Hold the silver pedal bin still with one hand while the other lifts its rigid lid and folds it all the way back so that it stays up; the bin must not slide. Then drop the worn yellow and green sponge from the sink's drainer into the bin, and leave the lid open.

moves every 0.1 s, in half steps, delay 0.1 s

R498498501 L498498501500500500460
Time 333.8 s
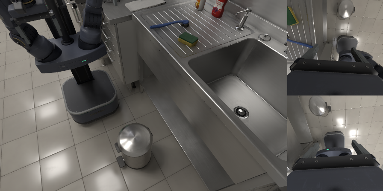C552 R404589394500600500410500456110e342547439 L485575439500600500410500456110e449549501

R501512497498498496500 L495510494500502496460
R507536492496492493500 L489526483499506489460
R513564486494486489500 L479546468496512479500
R520588478492482484500 L474564455496516471460
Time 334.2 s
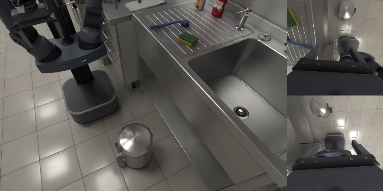C552 R405594392503600498412502452110e341547439 L484579437505600499409504458091e448549502

R523602475490478480500 L470576446496518466460
R525604474489478479500 L469578444496518466470
R527606474489478479500 L469578444496518466500
R527606474487478480500 L469578444494520467500
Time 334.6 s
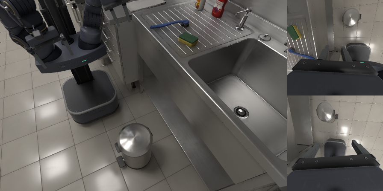C552 R410615387517598493421509439110e337547437 L478595426528596495408525470040e446548505

R527606474487476480500 L470576443494520467500
R526606475489476479500 L469576444496518466500
R526604475489478479500 L469574444497518468500
R526604475489478479500 L469574444497518468500
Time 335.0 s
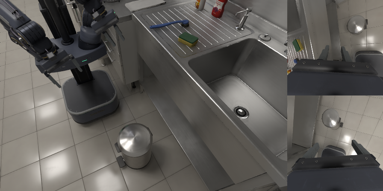C552 R416638382532594489434514426110e339550431 L472611414549586487414547481040e445547500

R528604476489478479500 L469574444494518467500
R526602475489478479500 L468574442494520467500
R526602475488478481500 L469572444497520468500
R526604475488478481500 L467574445497518468500
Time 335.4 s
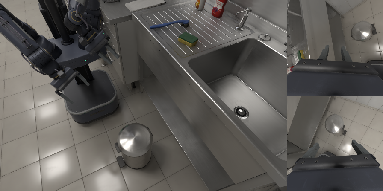C552 R422660376547587489449516415110e342557418 L466627401566571476425566490040e441549486

R526602477489478479500 L467572445494518467500
R526604477489478479500 L466572443494518467500
R526606475489476479500 L465574442496520466500
R527602474489476479500 L466572443496518466500
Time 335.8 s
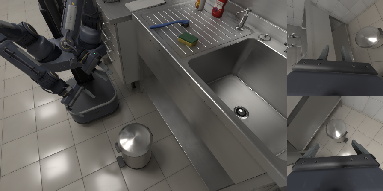C552 R428685371562578491468515406110e340582392 L458645388578551464445583498040e429558460

R526604475489478479500 L464574444496518466500
R526600477489480479500 L466570443496518466500
R527604479489478479500 L463572442496520466500
R526602477490476480500 L464572444497520468500
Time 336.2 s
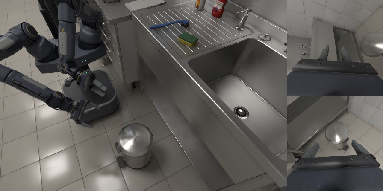C552 R433704366572569496483511402110e333608381 L451659377582532453464593501040e418570445

R525604478488478481500 L464572444497520468500
R525602478487478480500 L464570444495518469500
R522594482490480480500 L465566450496516471500
R516580483493484486500 L470556459496514475500
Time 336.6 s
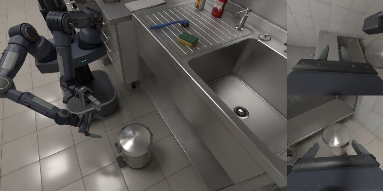C552 R439725361581558504502504400110e327647381 L443674364580511442487599501040e405593431

R512556489494490489500 L479538473497512481500
R509538495496492493500 L486526482498508488500
R504520498 L493514490499504494500
R502508499497498499500 L498504496501502497500
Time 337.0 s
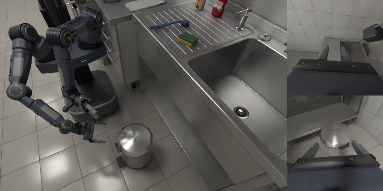C552 R441737359585552509510501400110e331668389 L439682359577500436499600500040e399609427

L500498500
hold
hold
hold
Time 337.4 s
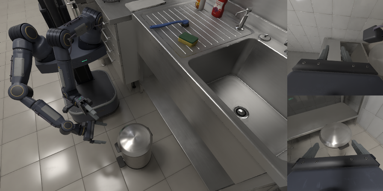C552 R441737359585552509510500401110e332669389 L439683358576500435500600500040e398611427

R499498503
R500496504 L504496503
hold
L502498504
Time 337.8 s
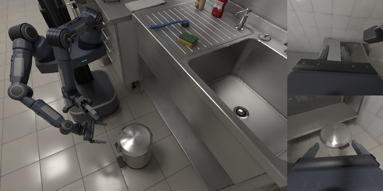C552 R441737359585552509510500401110e332669389 L439682358576500435500600500040e398610427

hold
hold
hold
R501502502 L501502502
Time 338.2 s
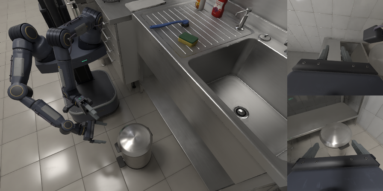C552 R441737359585552508510500401110e332669389 L439682358576500435500600500040e398610427

R501510502e502510499 L501510502e506514499
R501518502e502518499 L501518502e506522499
R500524500e502526499 L501524502e504528498
R500528500e500532500 L498528501e500532500
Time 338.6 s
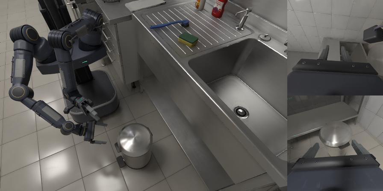C552 R441741359585552508510500401110e332672389 L439686358576500436500600500040e399614427

R501538502e500542500 L499540503e500544500
R501544502e501548502 L501546502e502550499
R501550502e505550504 L501548502e501554497
R499552503e507552505 L501552502e501556497
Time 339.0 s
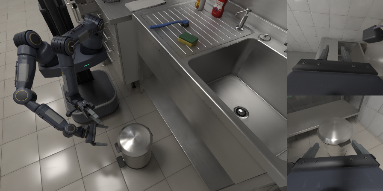C552 R441749359585552509510500401110e332679389 L439694358576500436500600500040e399621427

R499550503e506550503 L501550502e499554498
R500542500e503544501 L501542502e500546500
R501540502e502544499 L499540503e500544500
R501546502e503548501 L499546503e502548499
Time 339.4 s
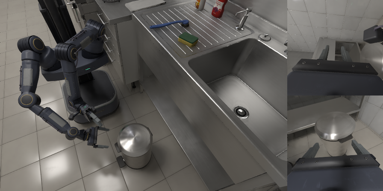C552 R441759359585552508510500401110e333689390 L439705358576500436500600500040e399631427

R501544502e503548501 L501544502e502548499
R501544502e503546501 L501542502e502548499
R500544500e503546501 L501544502e500548500
R500542500e500546500 L501542502e500548500
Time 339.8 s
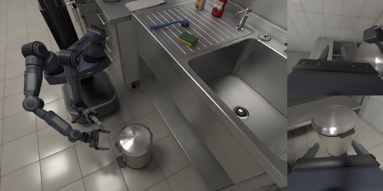C552 R441769359585552508510500401110e333699390 L439714358576500436500600500040e399641427

R501540502e500546500 L501542502e500546500
R499544503e501546502 L501544502e502548499
R498542501e503544501 L500542500e502546499
R500542500e503542501 L500540500e502546499
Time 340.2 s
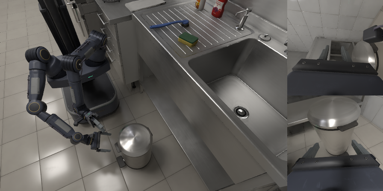C552 R441779359585552508510500401110e333708390 L439724358576500436500600500040e399651427

R500542500e503544501 L499542503e500546500
R501542502e501544502 L499542503e500546500
R501540502e500544500 L501540502e500544500
R501540502e500544500 L501540502e502546499
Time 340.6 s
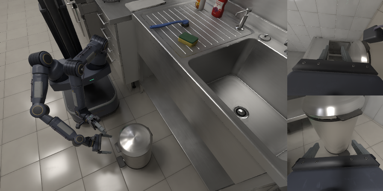C552 R441788359585552509510500401110e333718390 L439733358576500436500600500040e399660427

R500544500e501546502 L501544502e502548499
R500544500e501546502 L501546502e502550499
R500542500e500544500 L500544500e500548500
R501544502e501546502 L500544500e500550500
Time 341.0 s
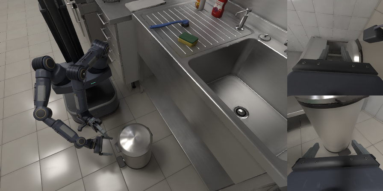C552 R441797359585552508510500401110e333727390 L439743359576500436500600500040e399669427

R499544503e501546502 L501544502e500548500
R501542502e501544502 L501540502e502544499
R500542500e500544500 L501540502e502544499
R500544500e503546501 L501544502e500548500
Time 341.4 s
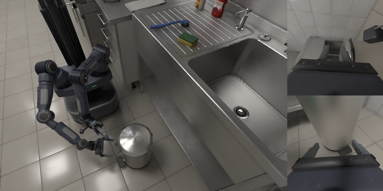C552 R441807359585552508510500401110e333737390 L439752358576500435500600500040e399679427

R500542500e500544500 L501544502e500548500
R500542500e500546500 L498542501e500548500
R501544502e500546500 L498544501e500548500
R500540500e500544500 L500540500e500546500
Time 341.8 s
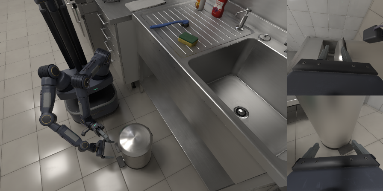C552 R441816359585552508510500401110e333746390 L439762358576500436500600500040e399688427

R500536500e499540498 L501536502e502542499
R500528500e495534496 L501528502e503534501
R498522501e496526497 L501522502
R498514501e500516500 L500514500
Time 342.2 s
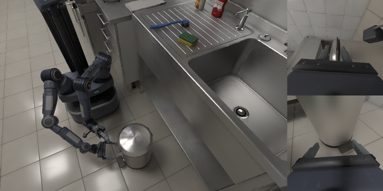C552 R441824359585552509510500401110e332754389 L439769359576500436500600500040e399696427

R500506500
hold
hold
hold
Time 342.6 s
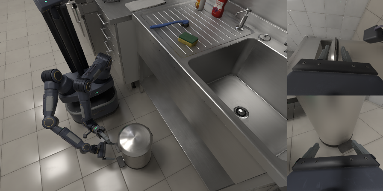C552 R441825359585552509510500401110e332756389 L439770358576500435500600500040e399698427

R513500502 L515502490
R526502502 L527502479
R533502503 L535502473498502501500
R531502504 L534500471
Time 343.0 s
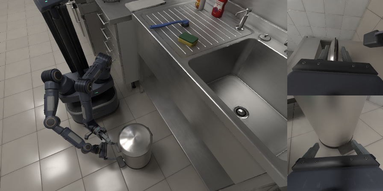C552 R445826359585552509510500401110e337757390 L444771355576500435500600500040e402700426

R531500504 L534500473
R530502502500502500500 L534500473
R530502502 L532498474
R529502503 L530500475
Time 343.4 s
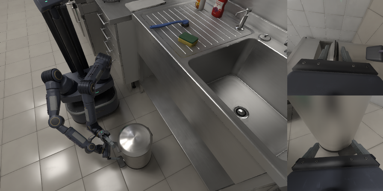C552 R451826360585552508510500400110e342757391 L450771349576500435500600500040e405702425

R524500503 L524498481
R517500502 L515500490
L507498496
L502498499
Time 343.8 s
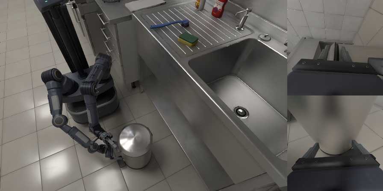C552 R456826360585552508509500400110e348758392 L454771346576500435500600500040e408704424

R500498500500500500500
R500498500
hold
hold
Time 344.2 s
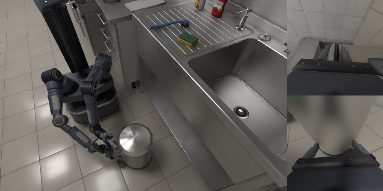C552 R456826360585552508510500400110e348758393 L454771346576500435500600500040e408704424

hold
hold
R499500498 L498500501
hold
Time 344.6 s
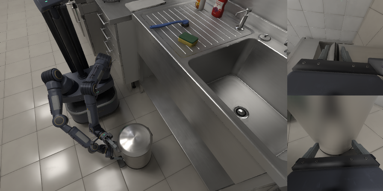C552 R456826360585552508510500400110e348758393 L454771346576500435500600500040e408704424

R500498500
hold
hold
hold
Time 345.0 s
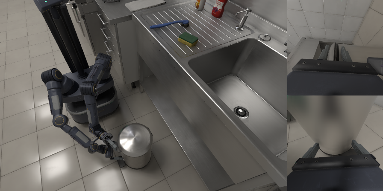C552 R456827360585552508510500400110e348758393 L454771346576500435500600500040e408704424

hold
R503498501
hold
R504498503
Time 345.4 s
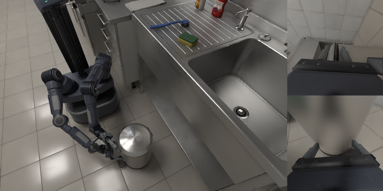C552 R456827360585552508510500400110e349758393 L454771346576500435500600500040e408704424

R503498501
R503498501
R503498501
R503498501
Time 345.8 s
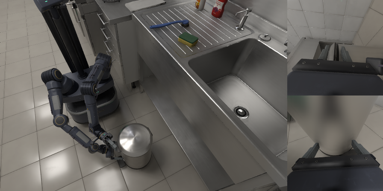C552 R456827360585552508510500400110e349758393 L454771346576500435500600500040e408704424

hold
R502498499
hold
hold
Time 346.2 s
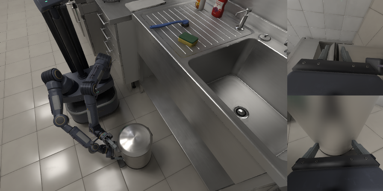C552 R457827360585552509510500401110e350758393 L454771346576500435500600500040e408704424

R502498499
hold
hold
L500494500498500501474
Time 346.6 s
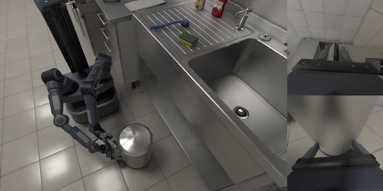C552 R457827361585552509510500401110e350758393 L454771346576500435500600500040e408704424

L500488500
L500480500498500505500
L501472502496500509500
L502460504493500513500
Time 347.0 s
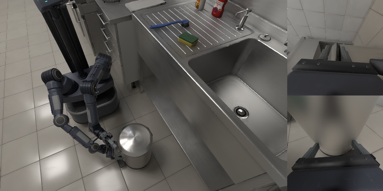C552 R457827361585552509510500401110e350758393 L454769346576501435497600499032e409702425

L505448504490500516500
L509430504488500520500
L514418509486500525500
L523406513483500529500
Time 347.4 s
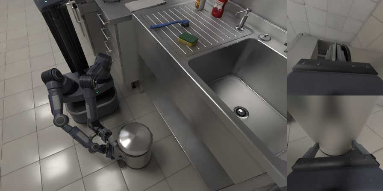C552 R457827361585552509510500401110e350758393 L456757346575506434484598491014e411690427

L529406517483500532500
L538406521481500533500
L544410524481500533500
L551416528483500532500
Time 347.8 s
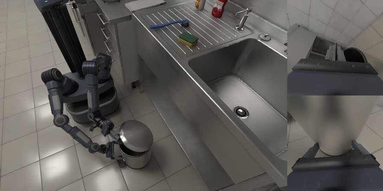C552 R457827361585552509510500401110e350758393 L463735351572517432459588478014e422665440

L555420532483500532500
L561422536483498532500
L567430537483498532500
L572436539483500532500
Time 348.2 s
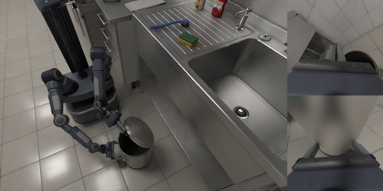C552 R457827361585552509510500401110e350758393 L474721357568524431442575469014e432654451

L576444542482500530500
L579452544482500530500
L580460546483500532500
L584466549481500533500
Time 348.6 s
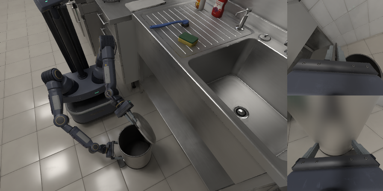C552 R457827361585552509510500401110e350758393 L490710365562529427427555460014e444645467

L583474547483500532500
L579484544483500529500
L568490539486500525500
L555494532490500519500
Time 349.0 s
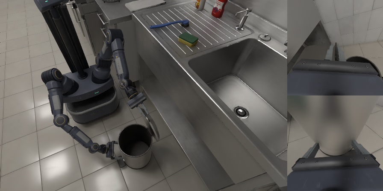C552 R457827361585552509510500401110e350758393 L507706374555533423417532455014e455644482

L542496525492500515500
L527500517494500510500
L517500511497500506500
L506498503497500504500
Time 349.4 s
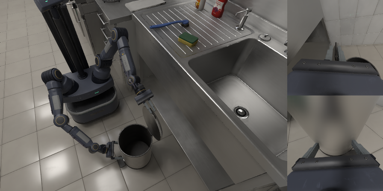C552 R457827361585552509510500401110e350758393 L516706379551535421414521454014e462646489

hold
L498498501
hold
L498498501500500500521
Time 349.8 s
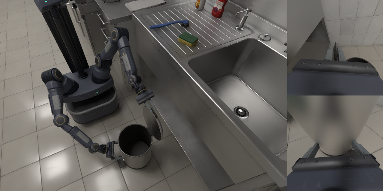C552 R457827361585552509510500401110e350758393 L516706379551535421414520453014e462646489

R496496497 L498492501e502502504
R489496497 L497486504e499500507
R480494497 L496474509
R477494499 L492464511
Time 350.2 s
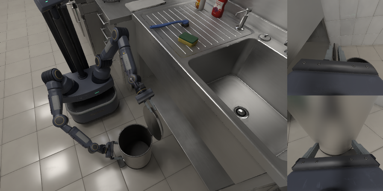C552 R455826360585552508510500400110e349758393 L516704380551535421414520453024e462646490

R477494499 L490460519504498503500
R481494499 L490462523505496504500
R483494498 L489462526505496506500
R487496500 L492476524506496508500
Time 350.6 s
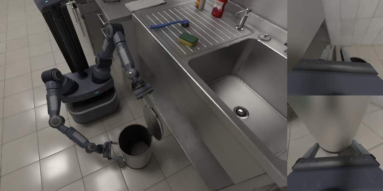C552 R451825360585552508509500400110e343757391 L514696384551538423414519452035e455641493

R488496499 L492480520505496506500
R490496498 L493488522505496506500
R491496500 L494484523505496504500
R491496500 L497482524503494505500
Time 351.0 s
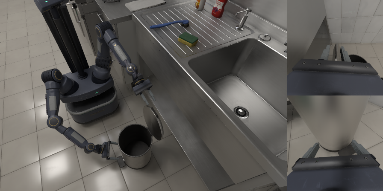C552 R449825359585552508509500400110e340756390 L512693388551543426414517451035e439636488

R488496499 L495484530506494508500
R481496499 L490484541511492512500
R476494497 L487480552513488516500
R474492498 L487480557514486518500
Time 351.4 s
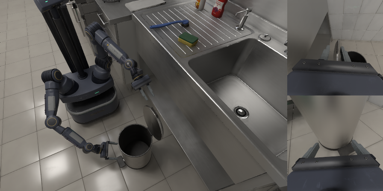C552 R446824359585552508509500400110e337756389 L510690395551551430415513448035e424635483

R474492498 L490484550512488514500
R475492500 L494490537510492511500
R479494499 L497496524506494508500
hold
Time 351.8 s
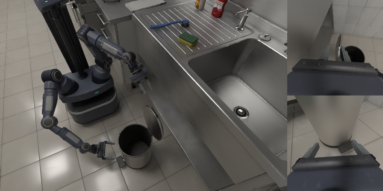C552 R440823359585552508509500400110e331755388 L508687404550561438418510443035e412637478

R497498499 L500498504
hold
hold
R500496500
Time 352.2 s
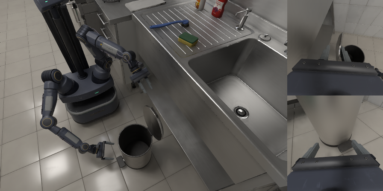C552 R439823359585552508509500400110e330754388 L508687404550562439419509443035e411637477

R500490500e501496502 L500492500e504492503
R500482500e501486502 L500482500e504482503
R499474503e503476501 L499472503e503474501
R498468501e503468501 L499466503e502468499
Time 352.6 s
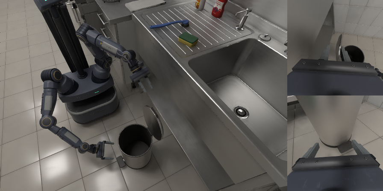C552 R439820359585552508509500400110e330753388 L508684404550562439419509443035e412635478

R500458500e503462501 L499458503e501460497
R500452500e502456499 L500452500e501458497
R501446502e498450496 L500446500e498458496
R500444500e498450496 L498446501e498458496
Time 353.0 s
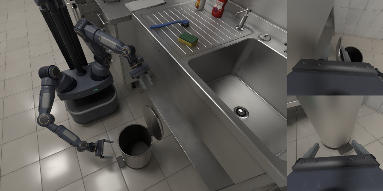C552 R439812359585552508510500400110e330745388 L508675404550562439419509443035e412627478

R500452500e500458500 L499454503e499458498
R500456500e503460501 L498458501e502458499
R499458503e503460501 L500458500e502458499
R499456503e503458501 L498456501e501458497
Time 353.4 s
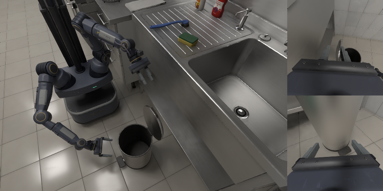C552 R439802358585552508509500400110e329735387 L508666404550562439419509443035e411618478

R500454500e503456501 L499454503e501458497
R500454500e503458501 L499456503e502456499
R500456500e503458501 L499456503e502456499
R498458501e503460501 L499456503e502458499
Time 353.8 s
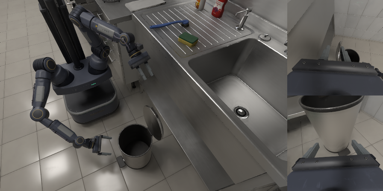C552 R439792359585552508510500400110e329726387 L508656404550562439419509443035e411609478

R501454502e502458499 L498454501e501458497
R501456502e503460501 L500456500e501458497
R500454500e503458501 L500454500e501458497
R498456501e503460501 L499458503e502458499
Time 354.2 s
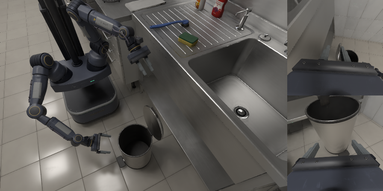C552 R440783359585552508510500400110e329717387 L508647404550562439419509443035e411600478

R498454501e502458499 L499456503e501458497
R500454500e503456501 L499454503e501456497
R500454500e503456501 L498454501e501456497
R501454502e503458501 L498454501e502456499
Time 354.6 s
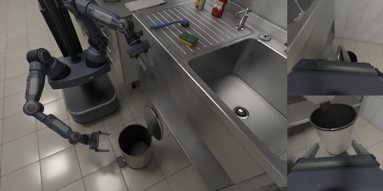C552 R439774358585552508509500400110e329707387 L508638404550562439419509443035e411591478

R499454503e503458501 L499456503e502456499
R498456501e503458501 L501456502e502458499
R500456500e503458501 L501456502e501458497
R500456500e503458501 L498456501e501458497
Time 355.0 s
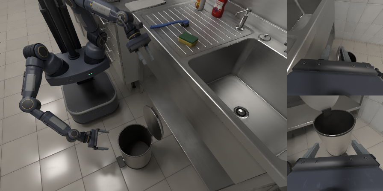C552 R439765359585552508509500400110e329698387 L508629404550562439419509443035e411581478

R501456502e503458501 L499456503e501458497
R499454503e503458501 L499454503e502456499
R498458501e504460503 L499458503e502458499
R500462500e505462504 L498462501e504456498
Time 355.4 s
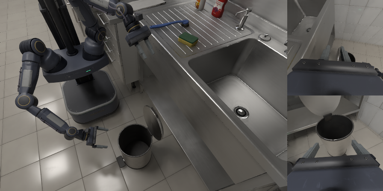C552 R439756359585552508510500400110e329689387 L508620404550562439419509442035e411572478

R501470502e507470505 L498470501e504462498
R501480502e506482503 L501480502e504476498
R498488501e503490501 L501488502e502490499
hold
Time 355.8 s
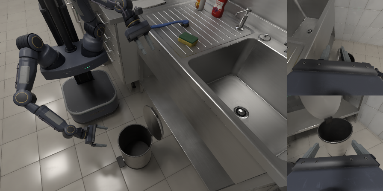C552 R440751359585552508510500400110e330682388 L508615404550562439419509443035e412564478

L499496503
hold
hold
L502496504500500500540
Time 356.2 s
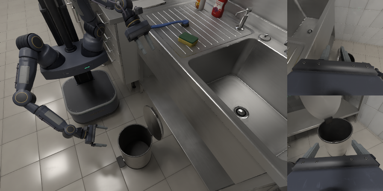C552 R439751359585552508510500400110e330682388 L508614404550562439419509443035e412564478

L515496519504498503540
R500498500 L532496540505496506540
L555496562508494511540
L566496574510492515540
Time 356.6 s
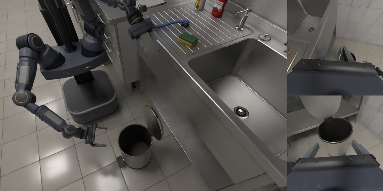C552 R439751359585552508509500400110e330682388 L513614409549565442419508441058e414564478

L575494583513490516540e562502497
L574494586513490516500
L574492586513492516500
L573494584513492516500
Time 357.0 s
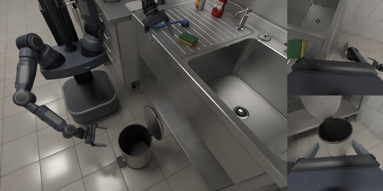C552 R439751359585552508509500400110e330682388 L529613426544575451423505437105e426564477

L575494583513490516500
L573494584512490514500
L573492584512490514500
L569492581512490514500
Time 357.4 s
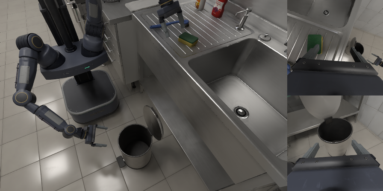C552 R440751359585552508509500400110e330682388 L544612443538584462427502432105e442569475

L559494571509492513500
L548496558508494511500
L536496542506496508500
L524498528505496504500
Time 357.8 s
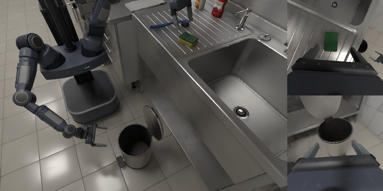C552 R440751359585552508509500400110e330682388 L557611457531590470430500429105e460577476

L510496515
hold
hold
L498498501
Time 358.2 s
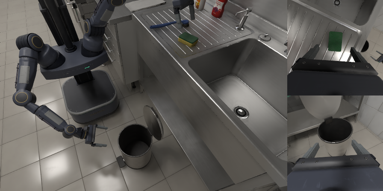C552 R440750359585552508510500400110e330682388 L559611459531591471431500428105e466580478

L498500501
L503516496
L507534492
L510546488
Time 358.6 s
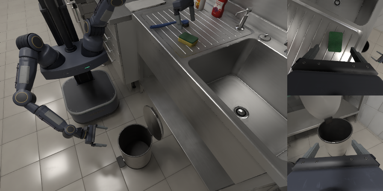C552 R440751359585552508509500400110e330682388 L560615458531591471431501428105e466581476

L511550487
L513552486
L513552486497500499500
L512546489
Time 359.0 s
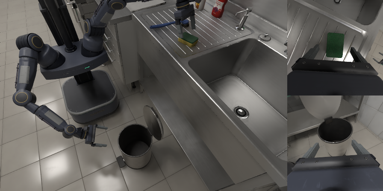C552 R440751359585552508509500400110e330682388 L563625455531591471431500428105e467583474

L511540490500500500500
L507528492
L503516494
hold
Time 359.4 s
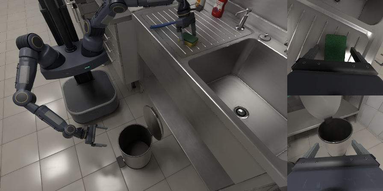C552 R440751359585552508510500400110e330682388 L565633453531591471431500428105e469586471

hold
L498498501
hold
L498498501500500500460
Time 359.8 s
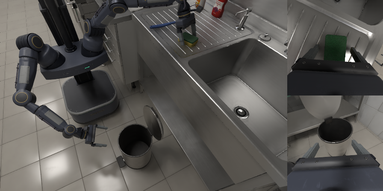C552 R440750359585552508510500400110e330682388 L565633453531591471431500428105e469586471

L498496501500500500460
L498498501500500500460
hold
L496498502500500500460
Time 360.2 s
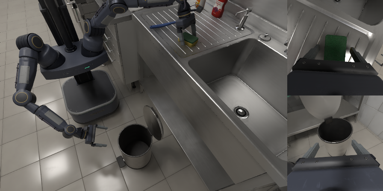C552 R440750359585552508510500400110e330682388 L565633453531591471431500428095e469587471

L496496502500500500460
L498496501499500498468
hold
hold
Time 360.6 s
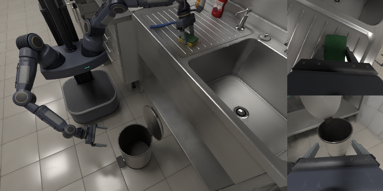C552 R440750359585552508510500400110e330682388 L565633453531590470431500428055e469586471

hold
hold
hold
L496496502
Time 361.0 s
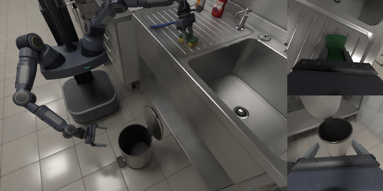C552 R440750359585552508510500400110e330682388 L565633453531590470431500428043e469586471

L492482497
L486462491
L474440480500502500500e486484507
L464430469e478480505
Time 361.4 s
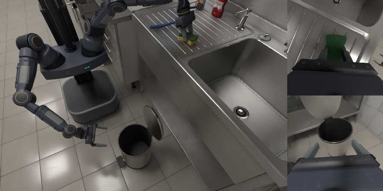C552 R440751359585552508510500400110e330682388 L564628452531590470431500428043e468585471

L447428455500502500500e464474496
L432438443500504500500
L421458435501506502500
L415476427501506502500
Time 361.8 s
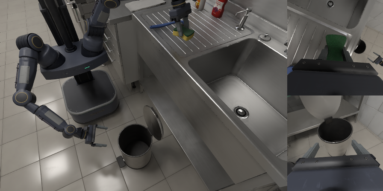C552 R440751359585552508510500400110e330682388 L552615442530590470429500429043e460580471

L414490425500506500500
L415498427500508500500
L416504429501508502500
L416512429503508501500e435500466
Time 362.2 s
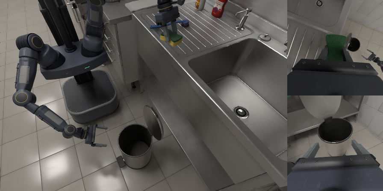C552 R440750359585552508510500400110e330682388 L534613426528591469426500433043e445574466

L416522429503508501500e435506462
L418532430501508502500
L425542433501508502500
L428554436500510500500
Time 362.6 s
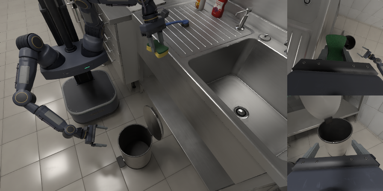C552 R439750359585552508510500400110e330682388 L517619411526591468422500437043e431575460

L432566439500510500500
L438574446500508500500
L445582450501508502500
L448586453501508502500
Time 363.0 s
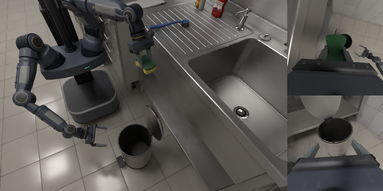C552 R439750359585552508510500400110e330682388 L503633398524592467418501442043e421577454

L455588456501508502500
L453588457500508500500
L453590457500508500500e483528473
L453588457500508500500
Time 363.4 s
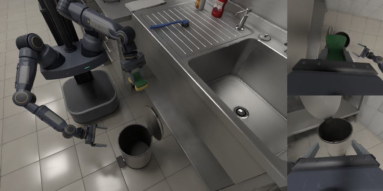C552 R439751359585552508509500400110e330682388 L493653389521592467415501447043e415583448

L455588458501508502500
L455594456501508502500
L458594459500508500500
L463594463500508500500
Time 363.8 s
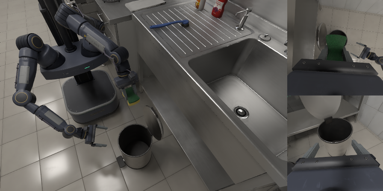C552 R439751359585552508509500400110e330682388 L484672379519592466412500452043e412591442

L466598466500506500500
L473598469500506500500
L478604471
L483604475499504503500
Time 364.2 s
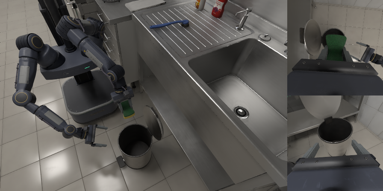C552 R439750359585552508509500400110e330682388 L477693372517593466410501456043e411601434

L489606479
L493606483500504500500e528566472
L500608487
L503608489
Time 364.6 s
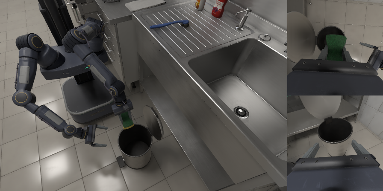C552 R439750359585552508509500400110e330682388 L475716367516593466409500459043e415615428

L507608492
L510606493
L512610496
L512604496
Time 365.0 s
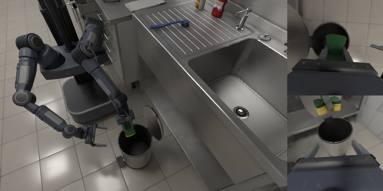C552 R439751359585552508509500400110e330682388 L477740365516593466409500459043e421632424

L510600497e539588502
L509588495
L507570496
L505552497
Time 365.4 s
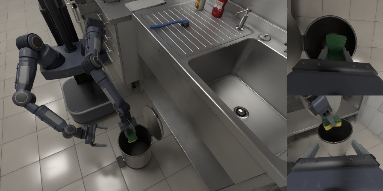C552 R439751359585552508509500400110e330682388 L479760364516593466409500459043e428650424

L505536497
L503526501
L500512500
L501502502
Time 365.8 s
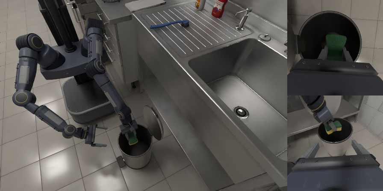C552 R439750359585552508509500400110e330682388 L479768364516593466409500459043e431661426

hold
hold
hold
hold
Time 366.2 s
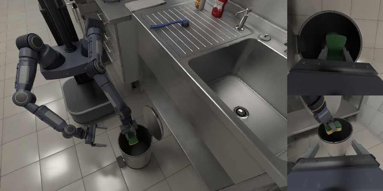C552 R439750359585552508510500400110e330682388 L480768363516593466409500459043e431661426

L500498500500500500540
L500498500500500500540
L499498503500500500540
L499498503500500500540
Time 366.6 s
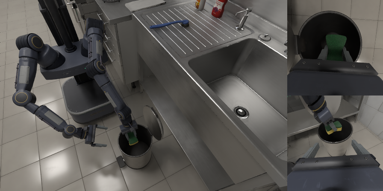C552 R439751359585552508510500400110e330682388 L480768363516593466409500459049e431661426

L499498503498500501528
hold
L501498502
hold
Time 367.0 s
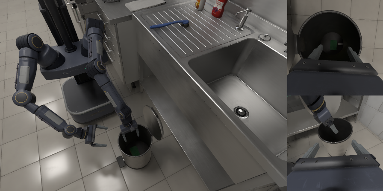C552 R439750359585552508510500400110e330682388 L479768364515593466409500459084e431660426

L498486501
L494464505
L490440507
L487428509
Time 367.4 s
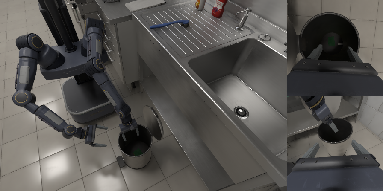C552 R439751359585552508510500400110e330682388 L479763364515593465409500459085e430657425

L485422510
L483418511
L485420510e479424502
L485418510
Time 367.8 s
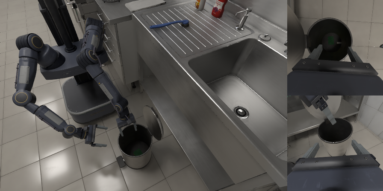C552 R439751359585552508510500400110e330682388 L476747366515592465409500459085e425640423

L488424511
L487428509
L489440508
L492454506
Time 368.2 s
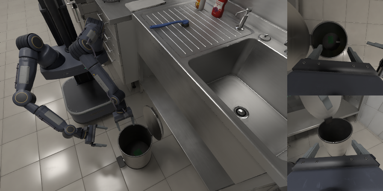C552 R439751359585552508510500400110e330682388 L473731367515593465409500459085e420625425

L497476504
L499490503
hold
hold
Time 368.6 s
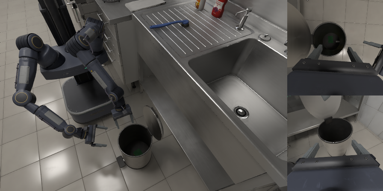C552 R439751359585552508510500400110e330682388 L472727368515593466409500459085e418621426

L500498500
hold
hold
hold
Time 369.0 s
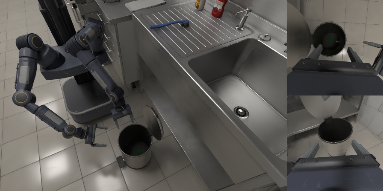C552 R439750359585552508510500400110e330682388 L472727368515593466409500459085e418621426

hold
hold
hold
hold
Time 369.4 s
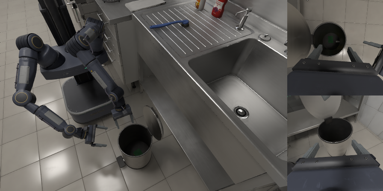C552 R439750359585552508510500400110e330682388 L472727368515593466409500459085e418621426

hold
hold
hold
hold
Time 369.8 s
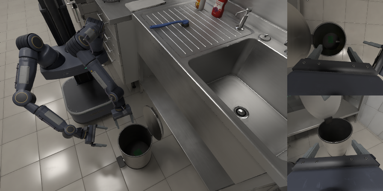C552 R439750359585552508510500400110e330682388 L472727368515593466409500459085e418621426

hold
hold
hold
hold
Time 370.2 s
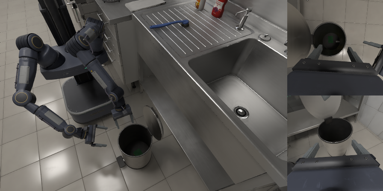C552 R439750359585552508510500400110e330682388 L472727368515593466409500459085e418621426

done
